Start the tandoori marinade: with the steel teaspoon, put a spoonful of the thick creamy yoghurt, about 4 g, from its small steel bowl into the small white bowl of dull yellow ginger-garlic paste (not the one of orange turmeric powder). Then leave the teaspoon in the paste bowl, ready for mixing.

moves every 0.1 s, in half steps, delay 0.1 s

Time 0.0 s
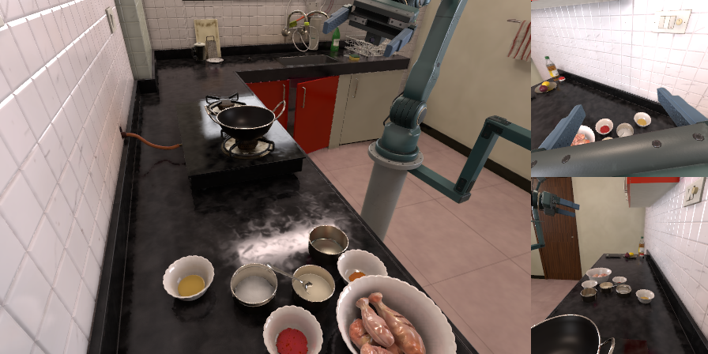C535 R536521383437524426422480560110

hold
R497506497504498501500
R494518493511496501491
R486540485522492505500
R475560475535484508481
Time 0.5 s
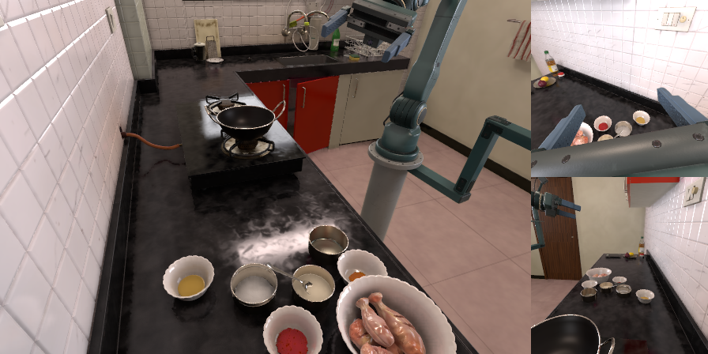C535 R535524382438527426421476557110

R467580465548476509500
R461594458556470511472
R460600454561464512500
R458600455561458512490
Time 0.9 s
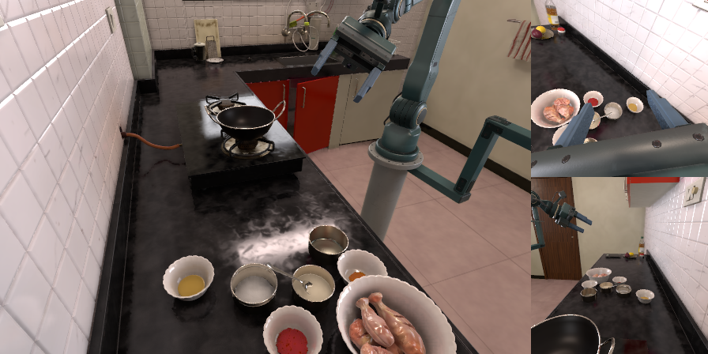C535 R527542374449550430416454528080

R455596453561452512500
R455596453558448510489
R458596455556444509500
R458596457551442506492
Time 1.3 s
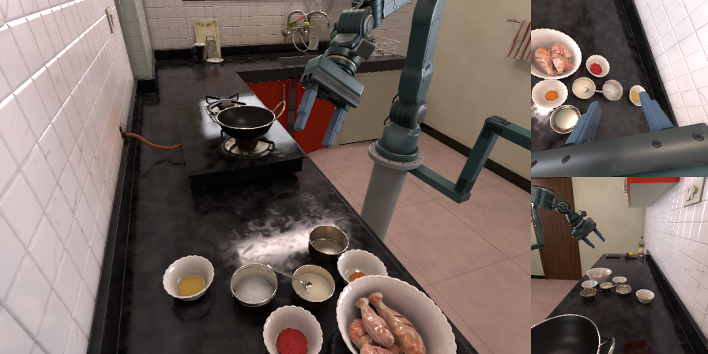C535 R518563364468575443419447475059

R459598459546442503500
R462598464541446500493
R467602467537448499500
R469602468531450499494
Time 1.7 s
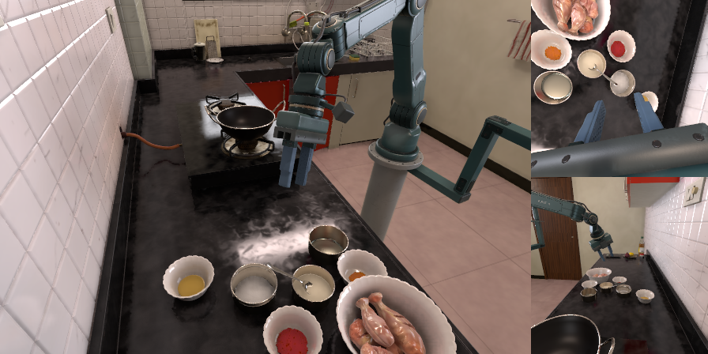C535 R510584356487591462440462429044

R472604472526454496500
R473604476521458495497
R478592479517464496500
R483578482514472497500
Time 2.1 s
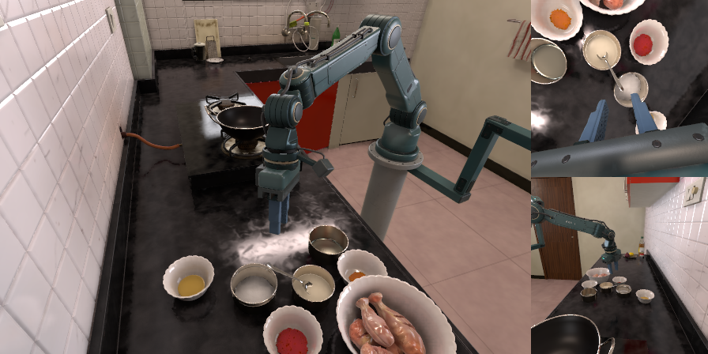C535 R504606350500597477467479408035

R487556489509480496500
R492536494505488497500
R495516497504494499500
R500506498
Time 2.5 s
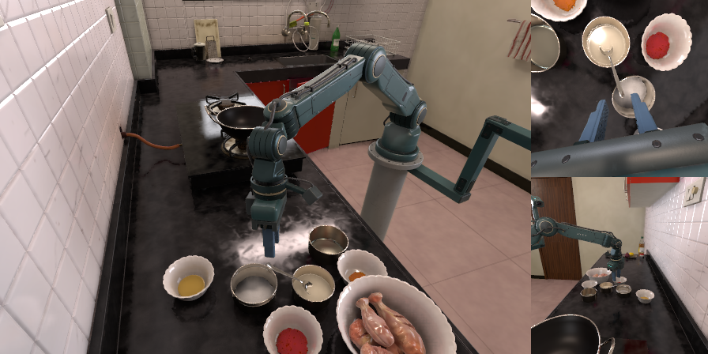C535 R502616348506599484479486403035

hold
hold
R500500498500500500496
R500508498501498498500
R501520496505496495495
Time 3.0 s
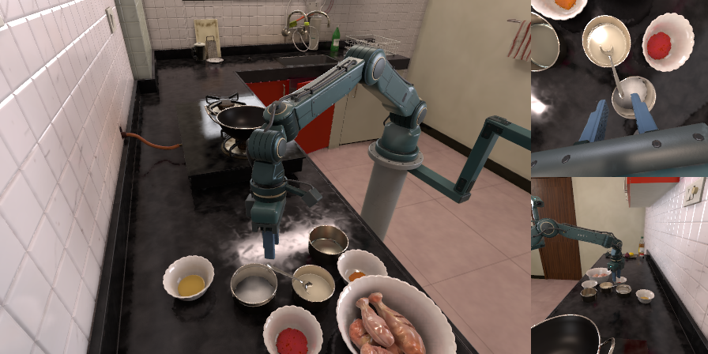C535 R501617348506599485480486403035

R505534495510494491500
R506542492514492488500
R505544495514492488495
R504542499511494493500
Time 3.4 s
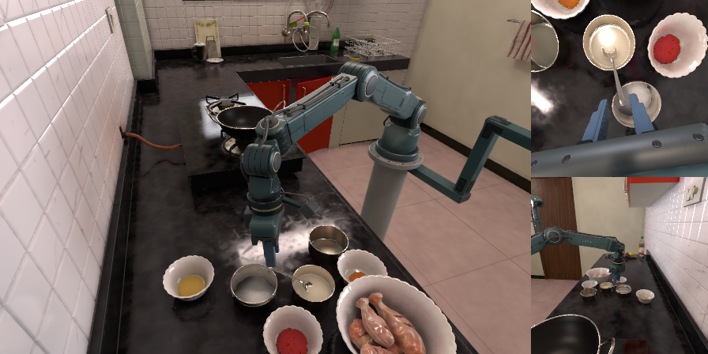C535 R502623346512599492484494402030

R504536499505498497495
R505530497501498498500
R503520497
R504512499
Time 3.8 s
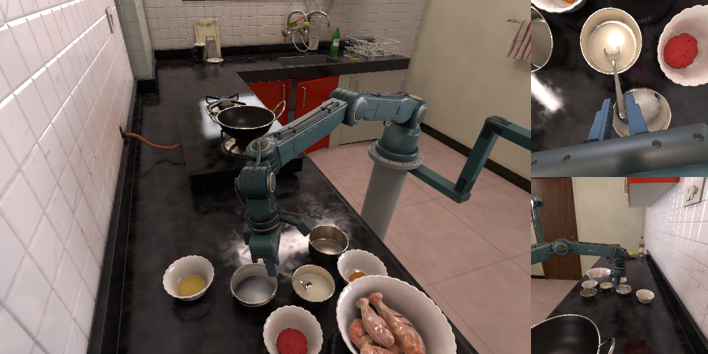C535 R503631346516599497486499401020

hold
R500502500
hold
R500500500500500500495
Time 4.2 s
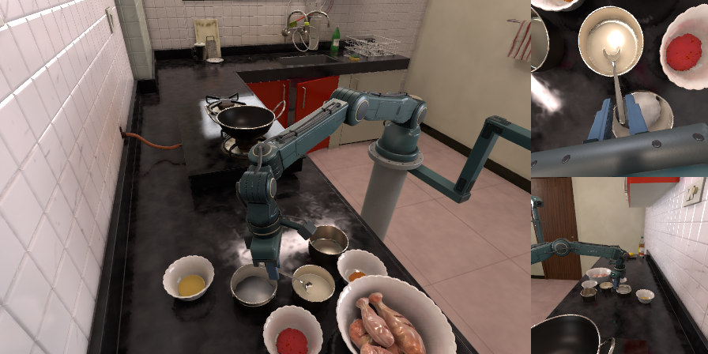C535 R504633346516599497487499401020

hold
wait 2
R498500500500500500495
hold
R500500500500500500497
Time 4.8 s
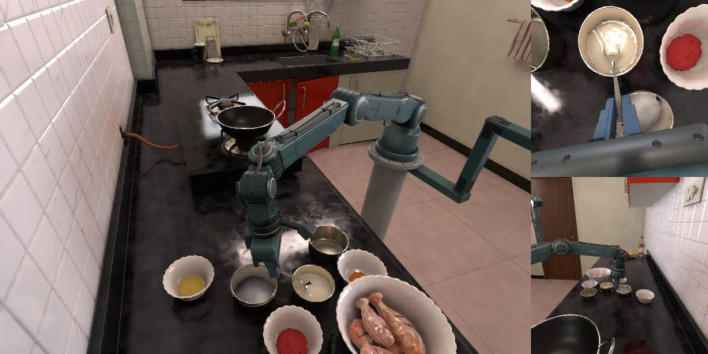C535 R503632346516599497487499401010

hold
hold
hold
R500500500500500500497
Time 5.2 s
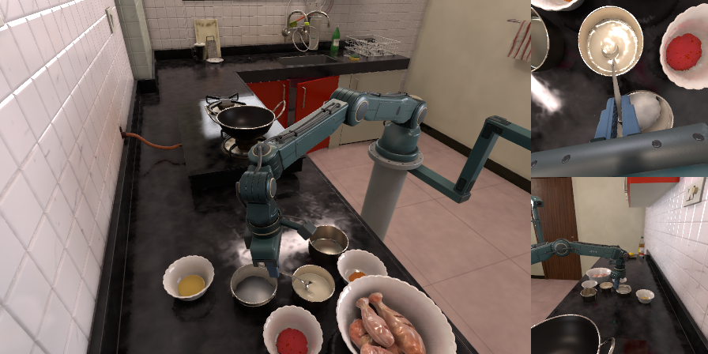C535 R503632346516599497487499401008

R500500500500502500500
R502496500498506500500
R504490507497512505500
R504484516494520510500
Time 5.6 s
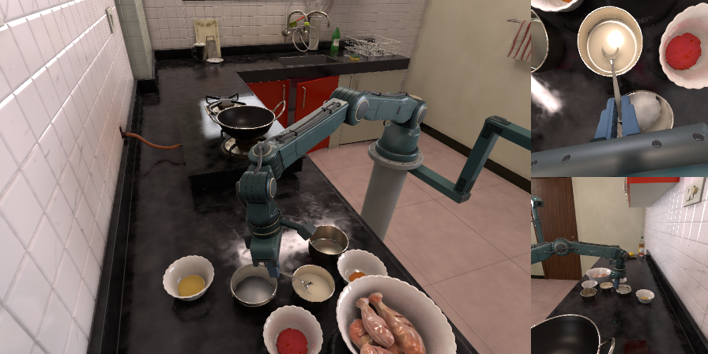C535 R504632346516599496485499401008

R506480523493526514500
R509476527494534518500
R514474530495544522500
R518476532496552524500
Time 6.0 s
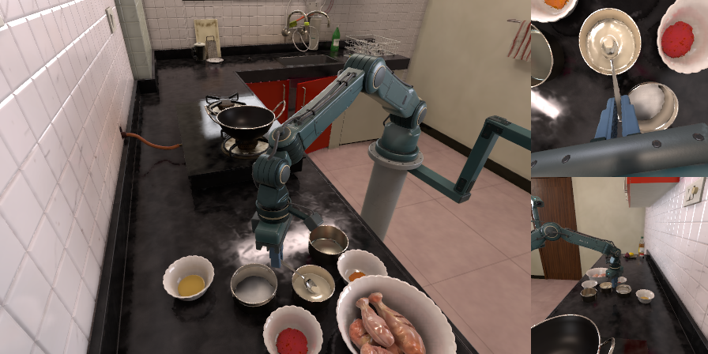C535 R505628350505599490467492406008

R522478532500556523500
R525482527503556520500
R526484522505556519500
R525486516507550519500
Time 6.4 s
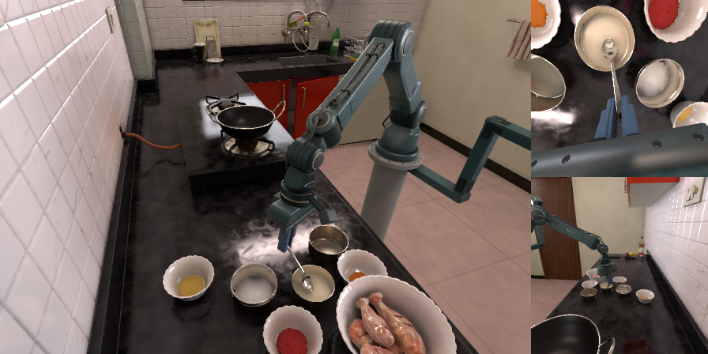C535 R509624356484598491435483426008

R519490510505538513500
R512496505504524507500
R505498503503512503500
hold
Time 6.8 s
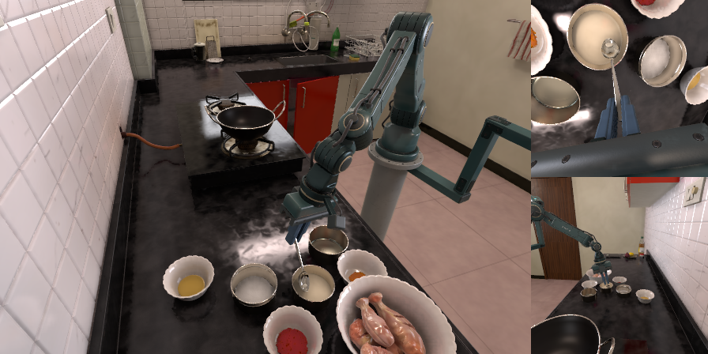C535 R513621359473596500418477447008

hold
hold
hold
hold
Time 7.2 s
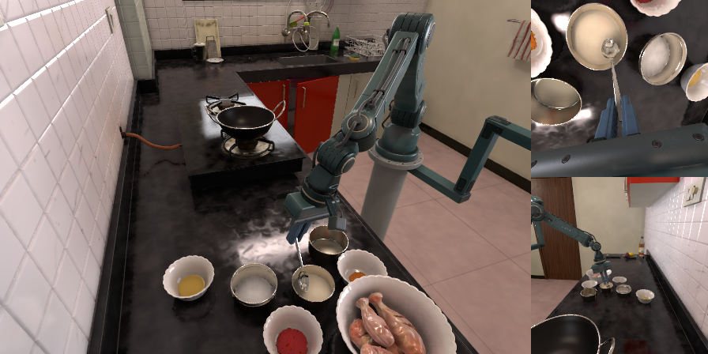C535 R513621359473596502418477448008

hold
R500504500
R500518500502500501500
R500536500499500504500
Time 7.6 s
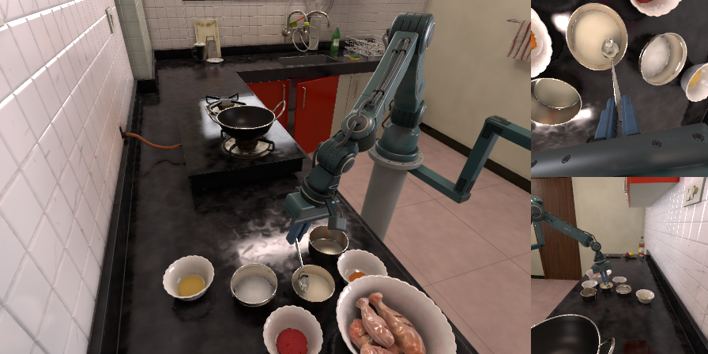C535 R513622359473596502418477448008

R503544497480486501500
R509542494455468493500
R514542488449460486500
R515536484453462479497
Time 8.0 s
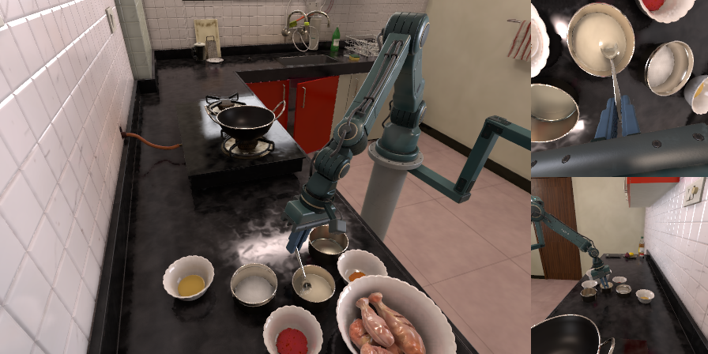C535 R514630358474595484423470443001

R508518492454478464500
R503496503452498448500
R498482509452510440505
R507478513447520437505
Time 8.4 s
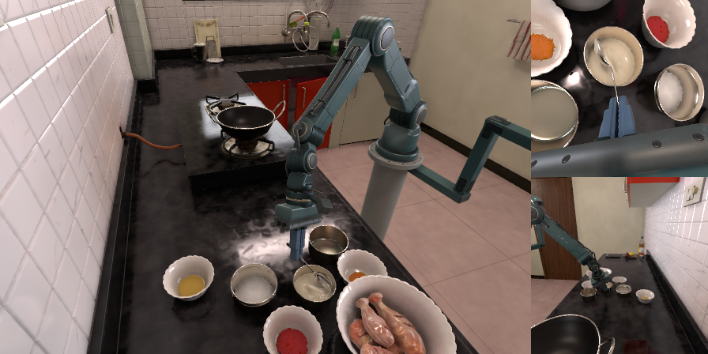C535 R516634357501586449424468443001

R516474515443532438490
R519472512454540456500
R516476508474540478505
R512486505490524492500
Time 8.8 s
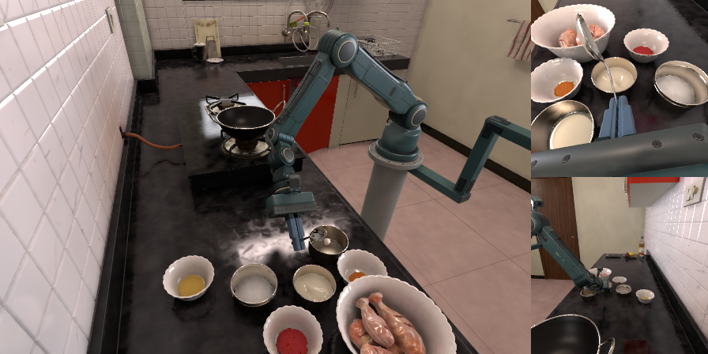C535 R519629359516558420405486471001

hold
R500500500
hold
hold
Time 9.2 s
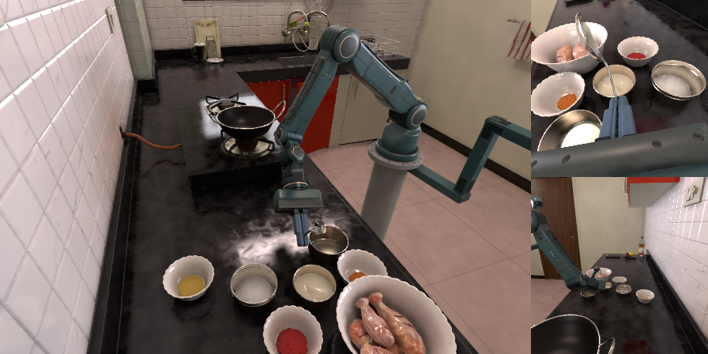C535 R520627360509553416402488482001

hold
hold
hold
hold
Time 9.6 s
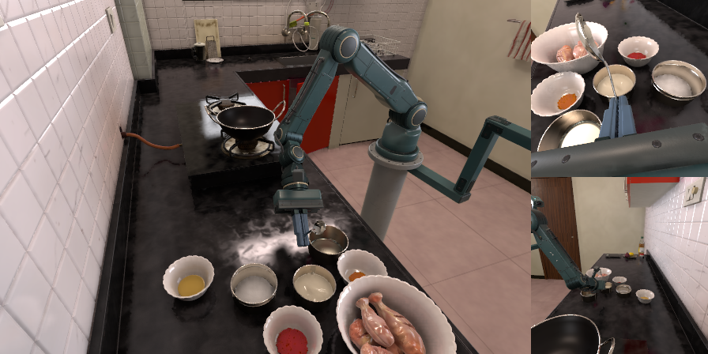C535 R520627360509553416402488482001

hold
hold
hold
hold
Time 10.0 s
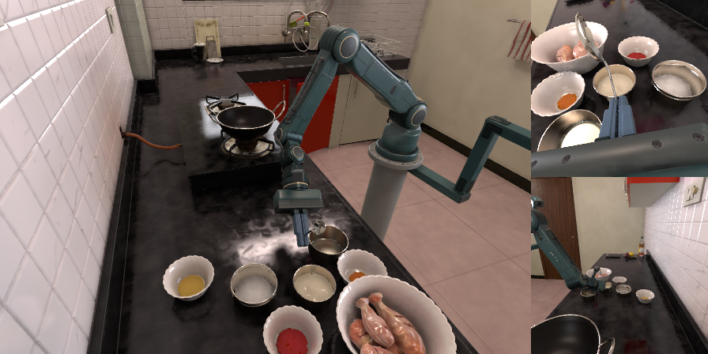C535 R520627360509553416402488482001

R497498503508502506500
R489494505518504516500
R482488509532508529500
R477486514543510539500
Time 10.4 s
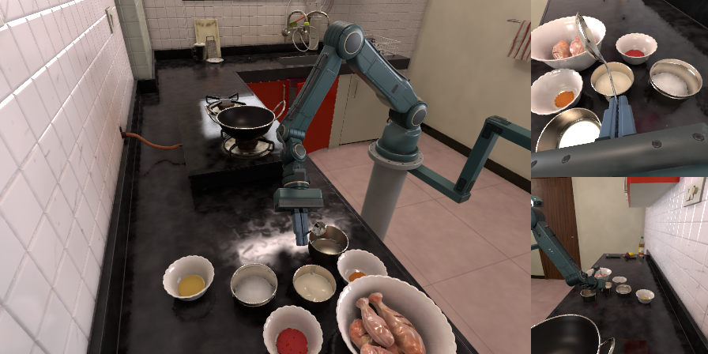C535 R519627360505559419403484482001

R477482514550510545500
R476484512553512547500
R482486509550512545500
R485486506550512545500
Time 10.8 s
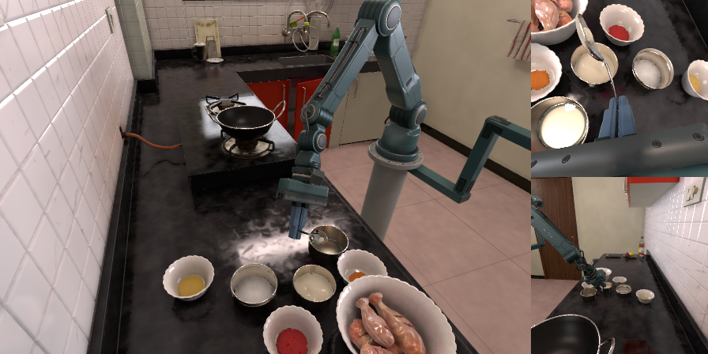C535 R514624363478580444410461480001

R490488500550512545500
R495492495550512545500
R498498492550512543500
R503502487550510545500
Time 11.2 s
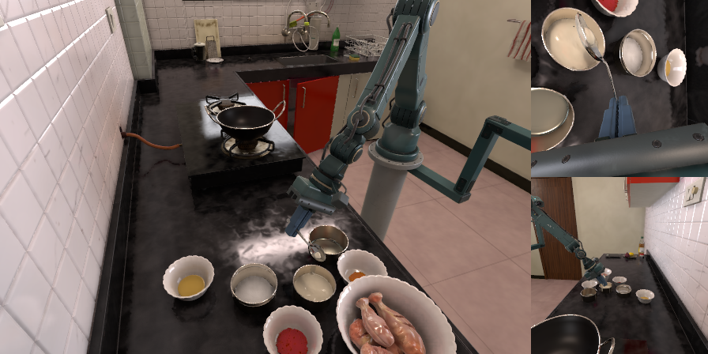C535 R512621364448582478424443469001

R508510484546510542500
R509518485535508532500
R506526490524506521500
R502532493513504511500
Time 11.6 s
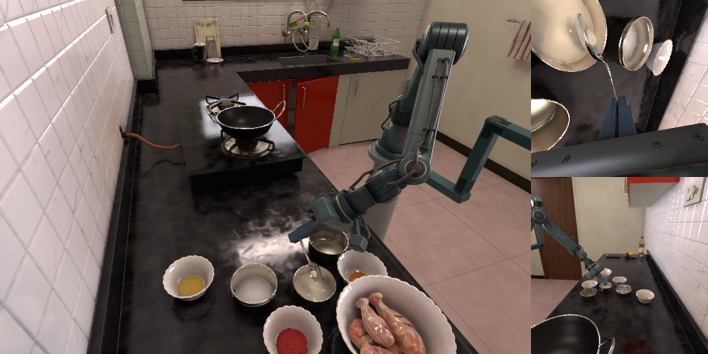C535 R513623361426567506439436454001

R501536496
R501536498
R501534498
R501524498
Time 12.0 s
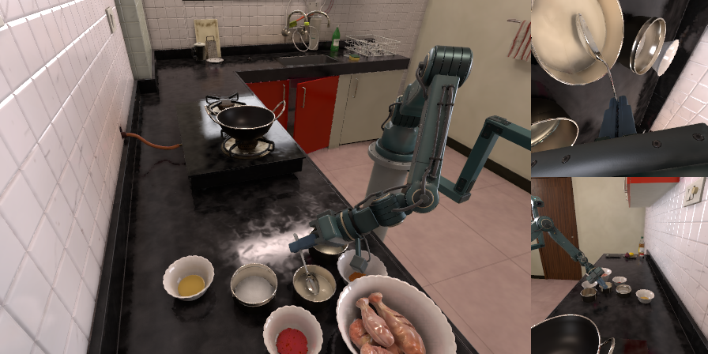C535 R513630360423562511441435452001

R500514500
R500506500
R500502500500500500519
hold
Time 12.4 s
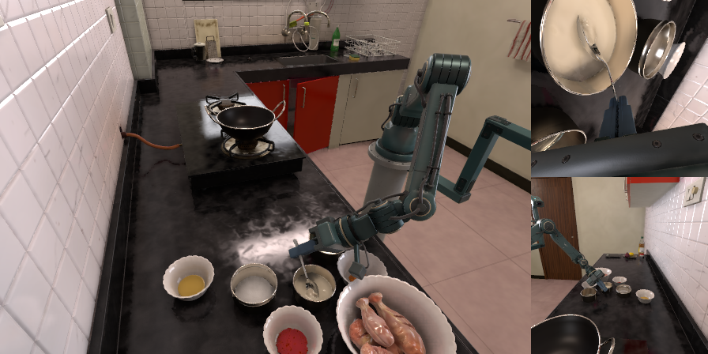C535 R513634359423562511441435452001

hold
hold
hold
hold
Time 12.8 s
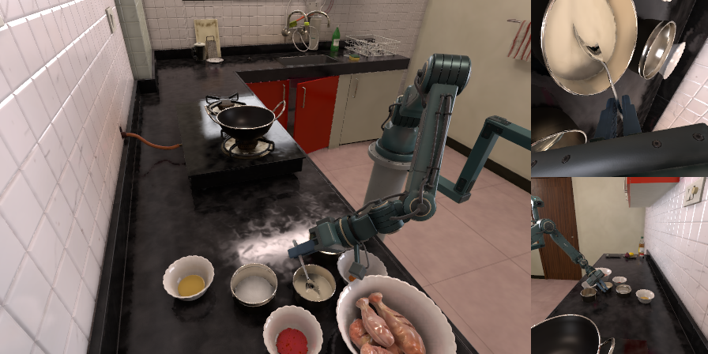C535 R513634359423562511441435452020

hold
hold
hold
R506496499
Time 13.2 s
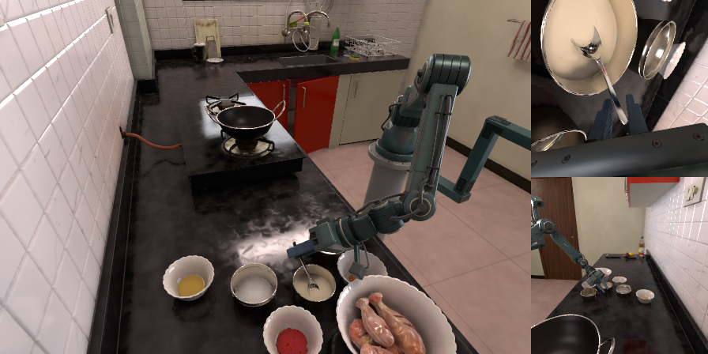C535 R513634359423562511441435452020

R512490499500500500503
R522482497499500496500
R526476498498500490505
R522476499493498479500
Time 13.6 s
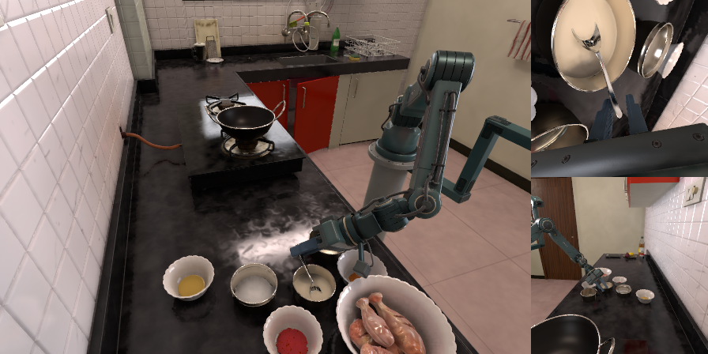C535 R516631359423563511440436452020

R513480503487498464503
R500484506481498449500
R494486508476496438500
R492484508475496434500
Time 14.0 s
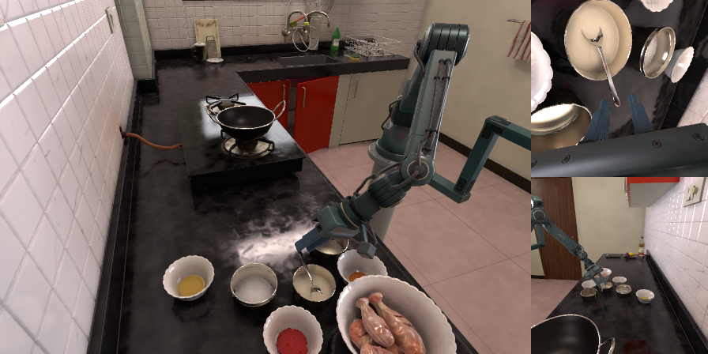C535 R519627359441580504427448456028

R491482506475496434505
R491482506476496438500
R492482508477496440500
R494484508482498451500
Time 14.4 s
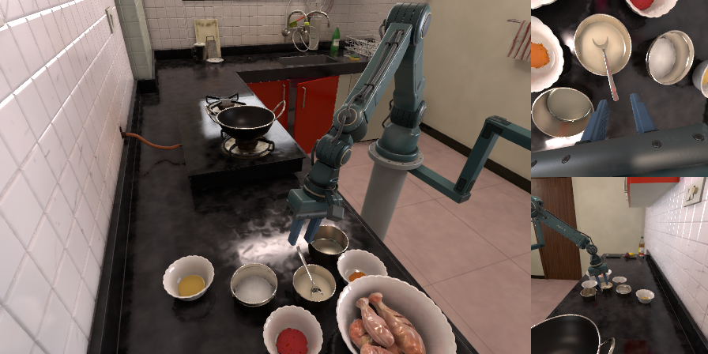C535 R517624361483598486411479460033

R495488505487498466500
R499494502493498481500
hold
hold
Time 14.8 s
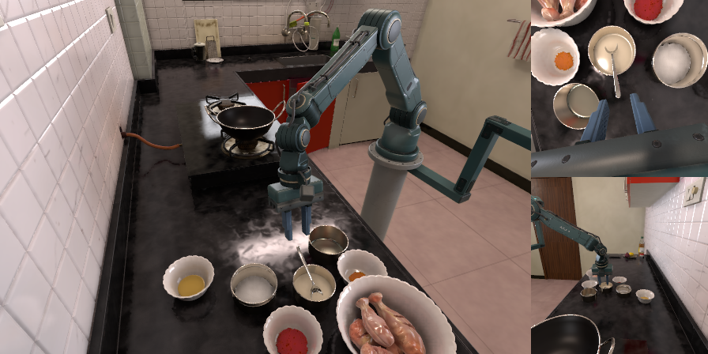C535 R516621362510597477408500460033

R501510496498502499500
R504518493495502497495
R508532490493504498500
R509540487491506496500
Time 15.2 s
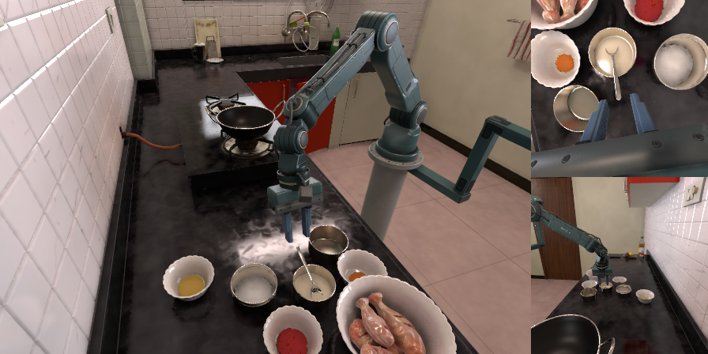C535 R517622361511596475408500461033

R511542487491504496500
R509538487493504498495
R505532488
R504526491500500500496
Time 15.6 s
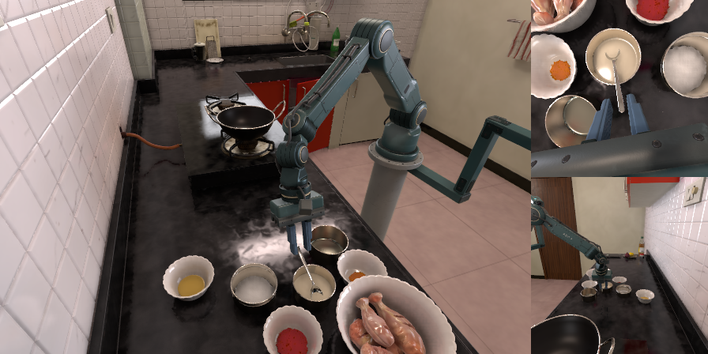C535 R519631359512594469407500464023

R502520493500500500500
R501512496
hold
hold
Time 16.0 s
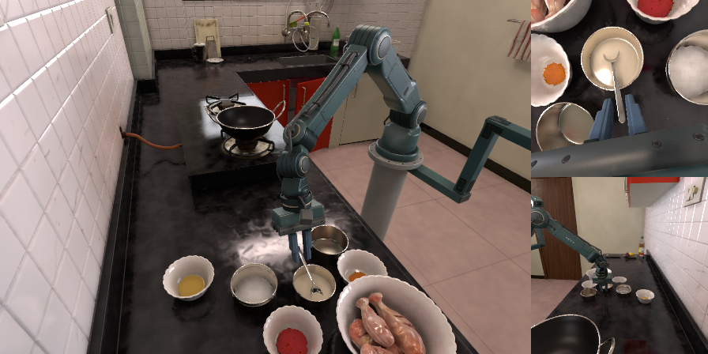C535 R519635357512594468407500464019

R500500500500500500495
hold
R500500500500500500496
hold
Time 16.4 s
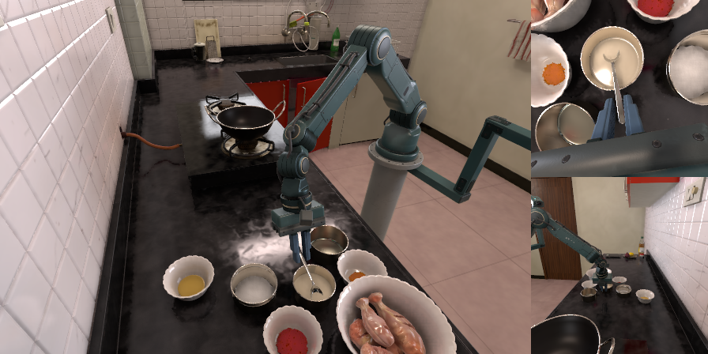C535 R519635357512594468407500464014

R500500500500500500497
hold
hold
hold
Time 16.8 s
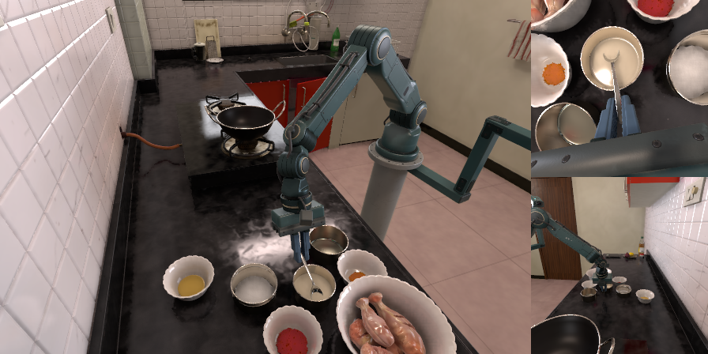C535 R519635357512594468407500464009

R500492502503502503497
R503482505510506508500
R506468509518514514500
R507458513528522520500
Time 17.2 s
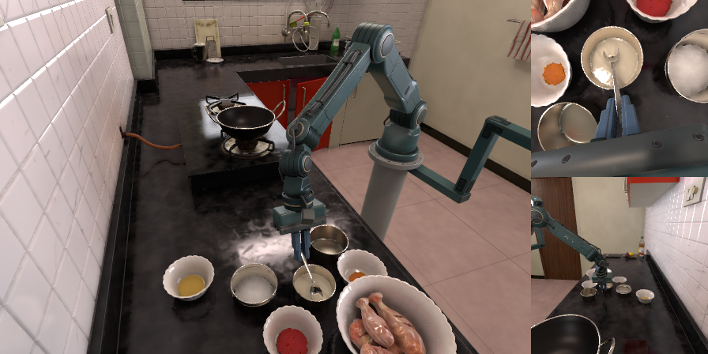C535 R520634358509595471406499466008

R506452515536528522500
R506454515540532521500
R505464511533530515500
R504478507523522511500
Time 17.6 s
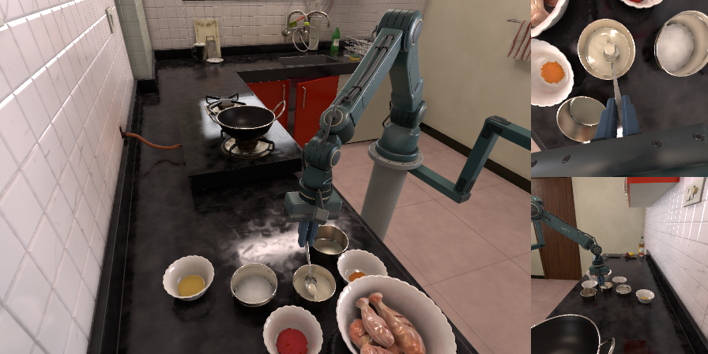C535 R521625361491600495402491483008

R501490506514512505500
R500498502
hold
hold
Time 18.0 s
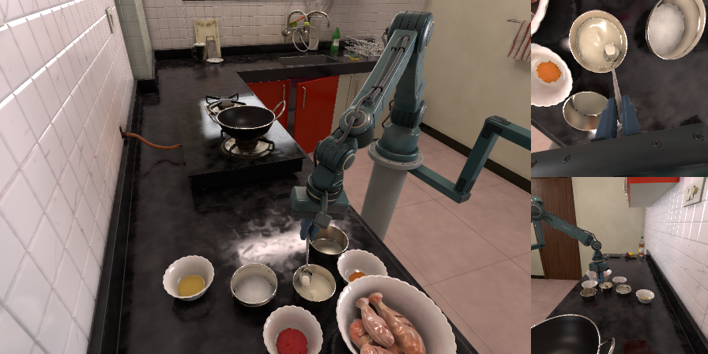C535 R521621362487599507401488493008

hold
hold
R500518500
R498536500496496501500
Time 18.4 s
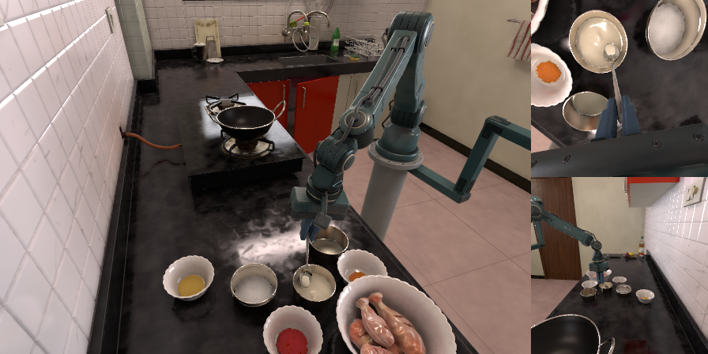C535 R521622362487599507401488492008

R500542498479484505500
R504538493461472508500
R507538488451464504500
R508538482450460498500
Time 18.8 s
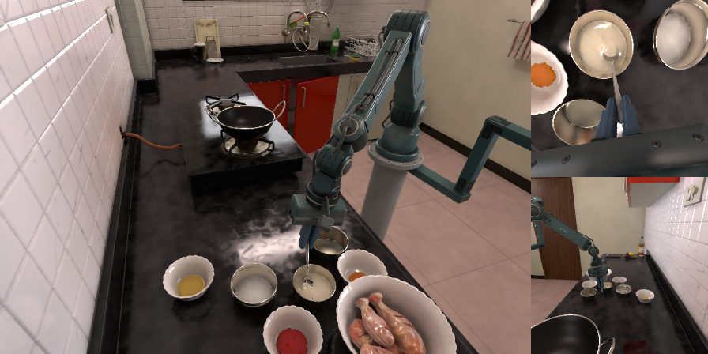C535 R521629361484598491403483484008

R507524486447474486500
R503502497441494471500
R502486508438506460500
R504478507434512457500
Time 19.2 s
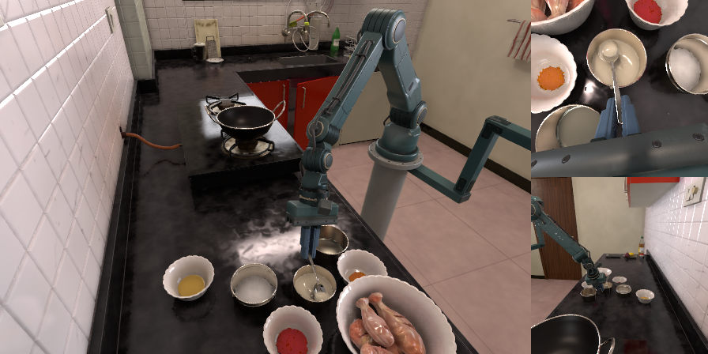C535 R523634359497588452405483474008

R508476506427516456500
R507472504438520466500
R505472505460522481500
R504480501482518492500
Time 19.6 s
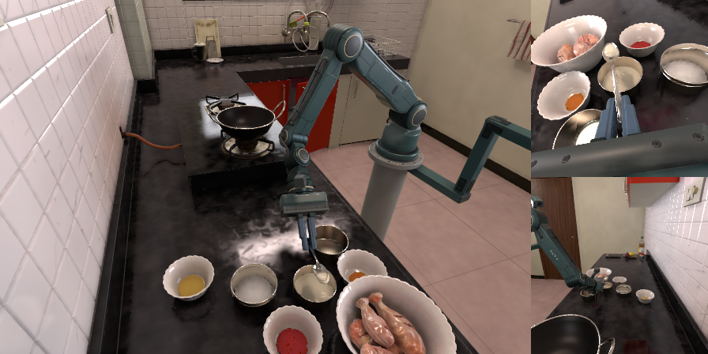C535 R524629360510554417401502489008

hold
hold
R500500500500500498500
hold
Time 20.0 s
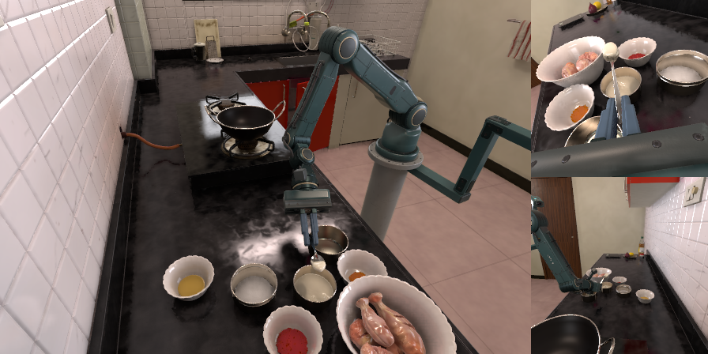C535 R525627360505547412400505497008

hold
hold
hold
R490500502500502500500
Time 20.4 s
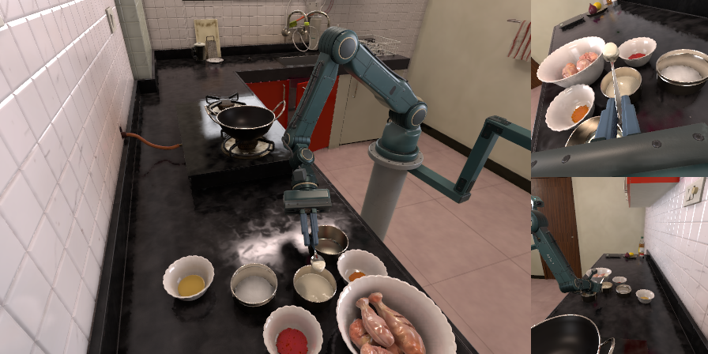C535 R525627360505547412400506497008

R478500503500506502500
R456500507500512502500
R436498510502518500500
R415498513504524499500
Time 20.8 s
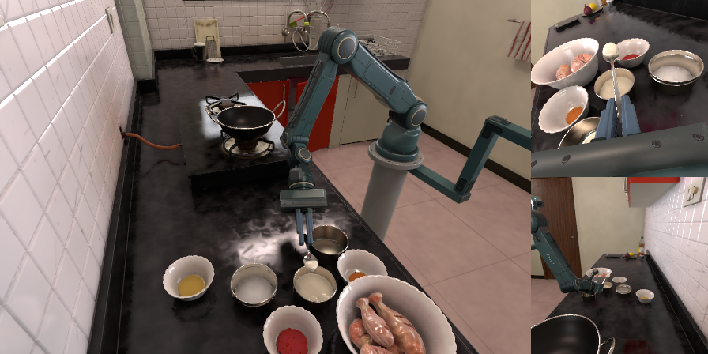C535 R520627361501547412400505502008

R399496515506528500500
R393496517511530501500
R393496517515530500500
R395496516522530497500
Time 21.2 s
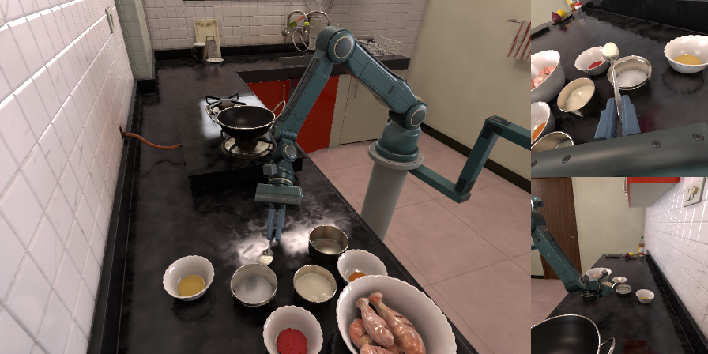C535 R500626364484551416402504521008

R397496516528530495500
R406496513531528492500
R422496509531522490500
R446496507523516492500
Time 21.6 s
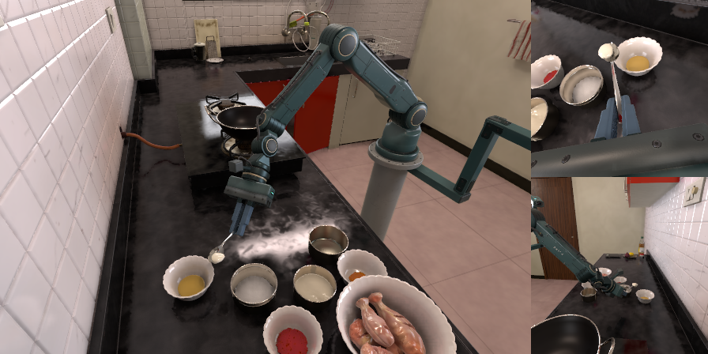C535 R478625367470566431409502541008

R468498504516510496500
R488500501
hold
hold
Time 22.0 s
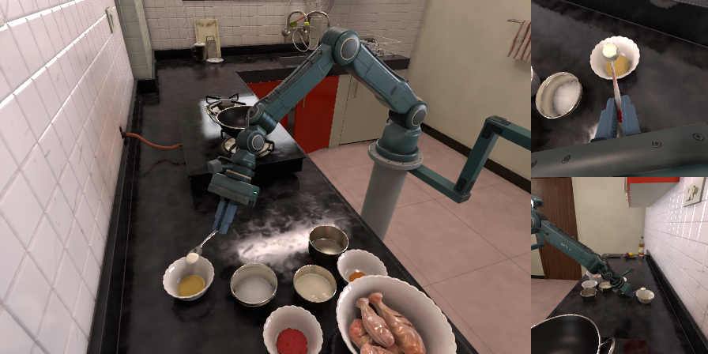C535 R470625368468576443413500549008

hold
hold
R498500499511500503500
R495500495527496510500
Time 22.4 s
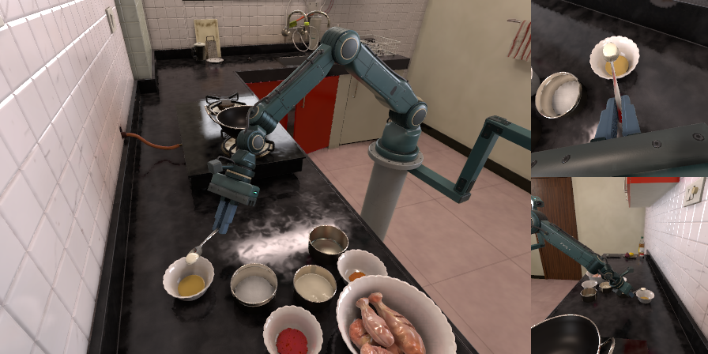C535 R470625368468575443413500549008

R491502488545490515500
R486504485559484522500
R485502483565478527500
R487498481564474531500
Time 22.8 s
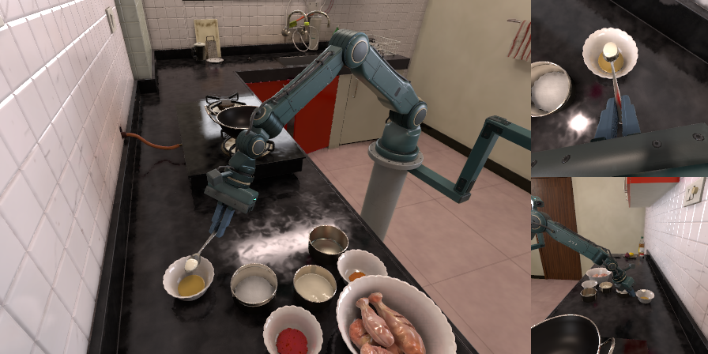C535 R468626366462586465411477539008

R489500480560468534500
R488500478558464535500
R487502481554460534500
R489504480549458533500
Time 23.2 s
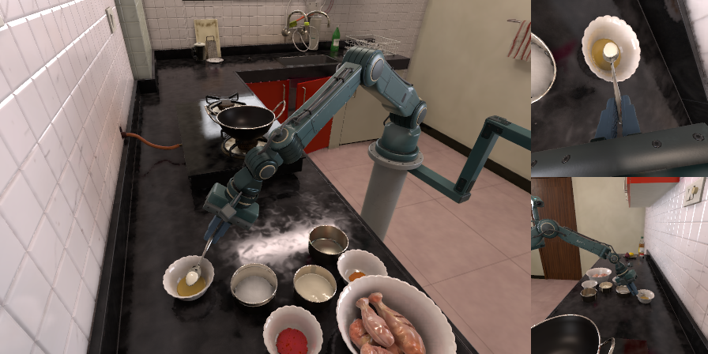C535 R465625362446584493416446501008

R486506487540462527500
R486504493526472520500
R484504502513484511500
R485502506
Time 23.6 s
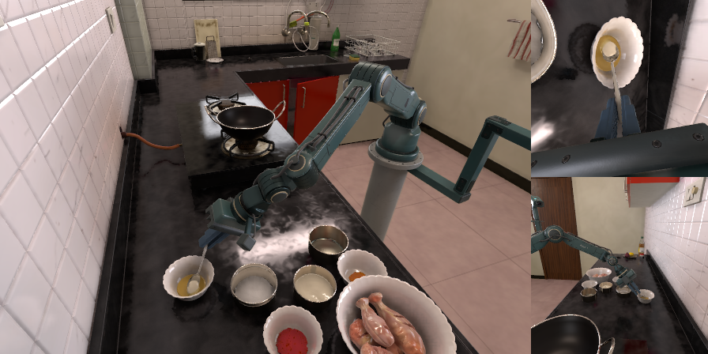C535 R462626360431573500433436463008

R486502510498502499500
R488502509492510494500
R494508510482524484500
R502514508470536472500
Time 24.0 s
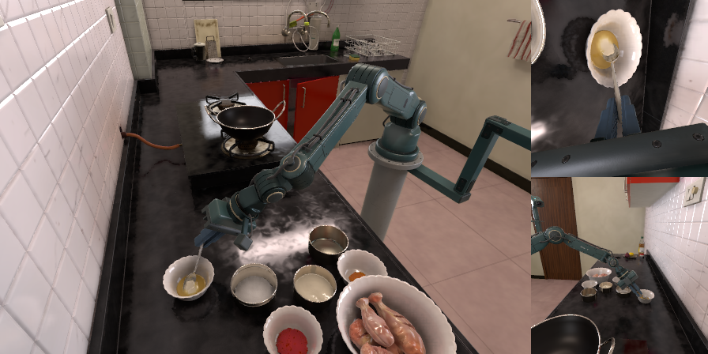C535 R460627361431573500432436464008

R510518506462544464500
R512518505459548459500
R511516503460548456500
R511514501462546454500
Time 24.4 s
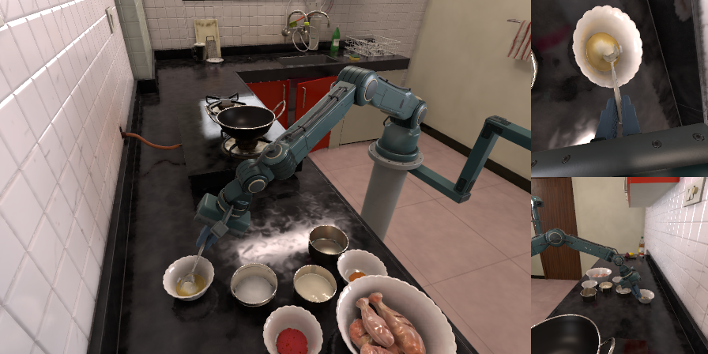C535 R461630362451587497413451503008

R510512500462542454500
R510508498465540457500
R508506500475530465500
R504504501484520477500
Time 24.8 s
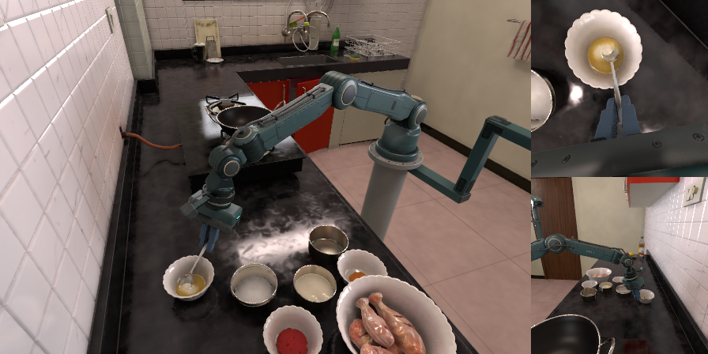C535 R463633362478596483409487540008

R502504500491510488500
hold
hold
hold
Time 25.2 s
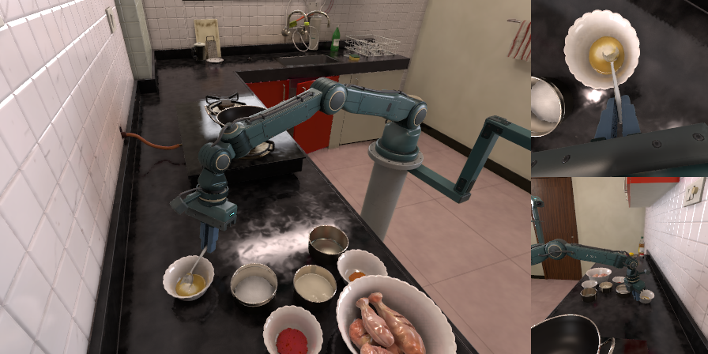C535 R464633362488597478413500549008

hold
hold
R500500498
hold
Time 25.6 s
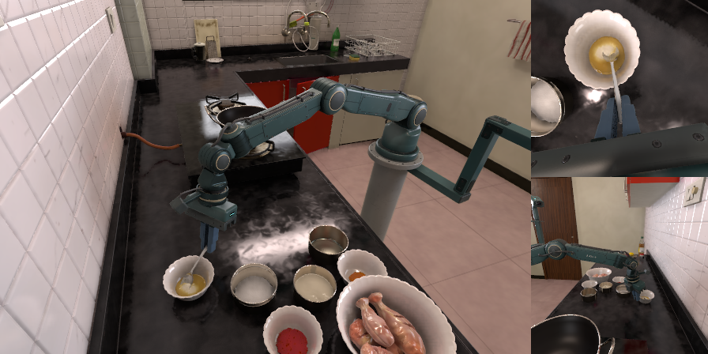C535 R464633362488597478413500549008

hold
hold
R500498500500500500522
hold
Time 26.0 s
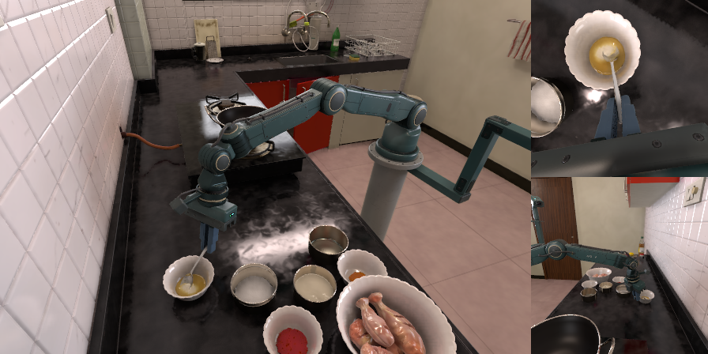C535 R464633362488597478413500549008

hold
hold
hold
hold
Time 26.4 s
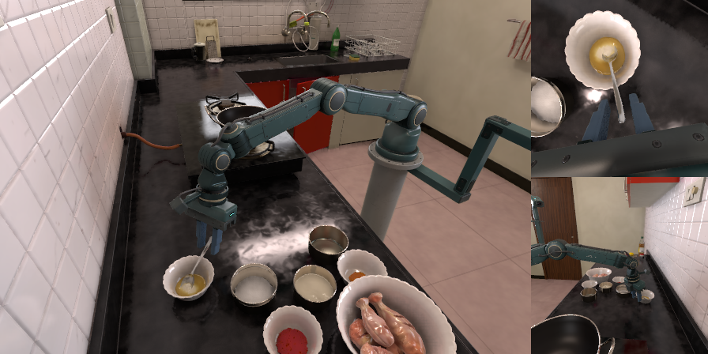C535 R464633362488597478413500549030

R500498500
R502490501
R503476505
R504460509
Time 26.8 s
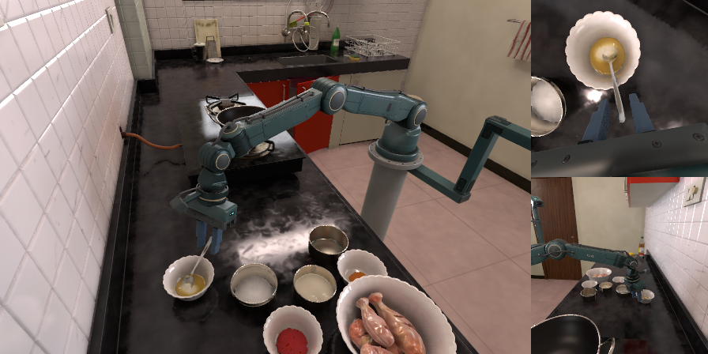C535 R464632362488597478413500549030

R505448511
R507440511
R507438511
R507434511
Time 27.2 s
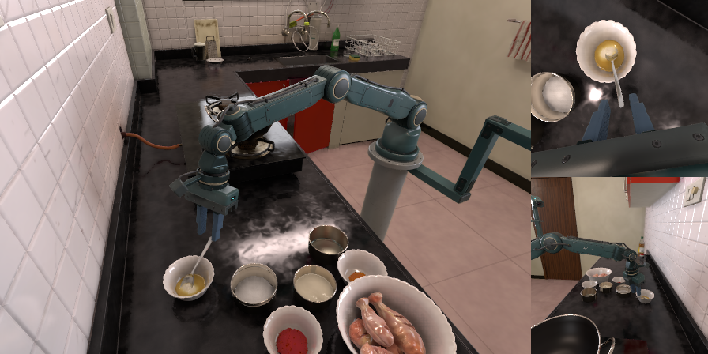C535 R465622364487597477413500549030

R504442509
R501458506
R501476504
hold
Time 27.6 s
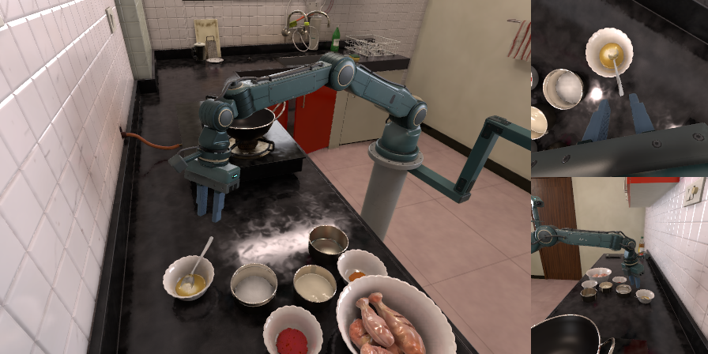C535 R466610366487597478413500549030

hold
hold
hold
hold
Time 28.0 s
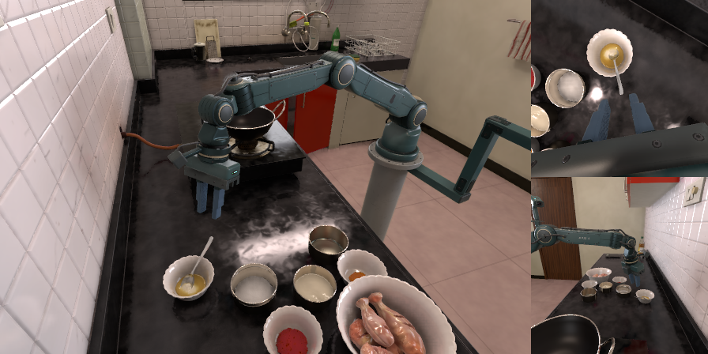C535 R466609366487597478413500549030

hold
hold
hold
hold
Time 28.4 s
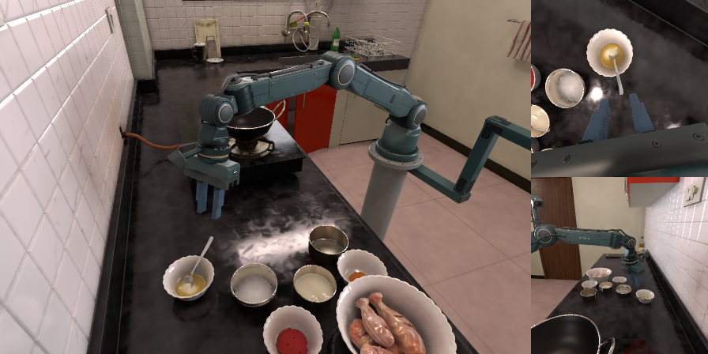C535 R466609366488597478413500549030

hold
hold
hold
hold
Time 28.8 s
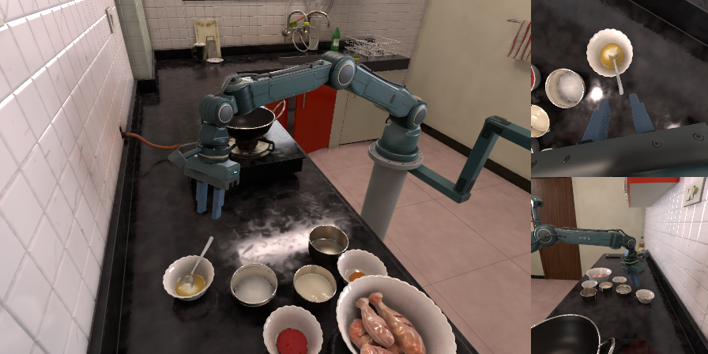C535 R466609366488597478413500549030

hold
hold
hold
hold
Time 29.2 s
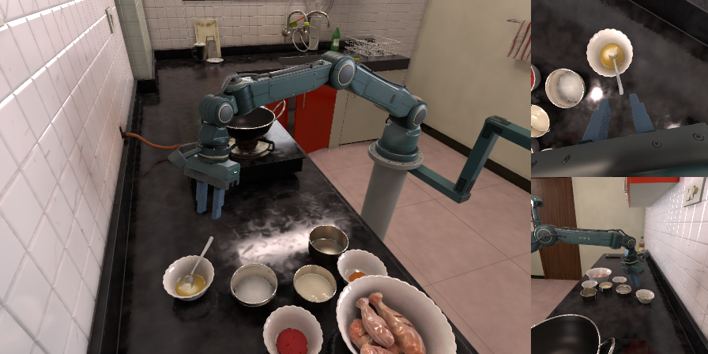C535 R466609366488597478413500549030

hold
hold
hold
hold
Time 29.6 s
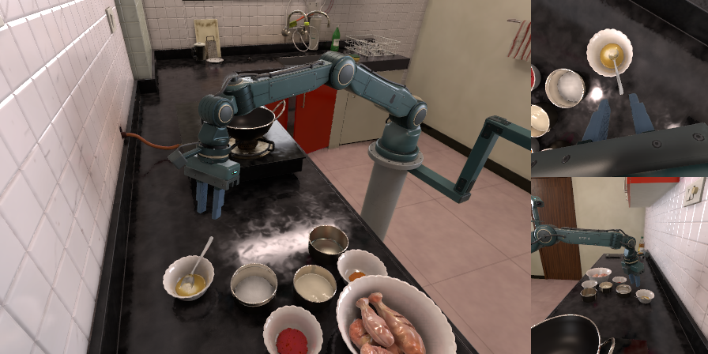C535 R466609366488597478413500549030

done
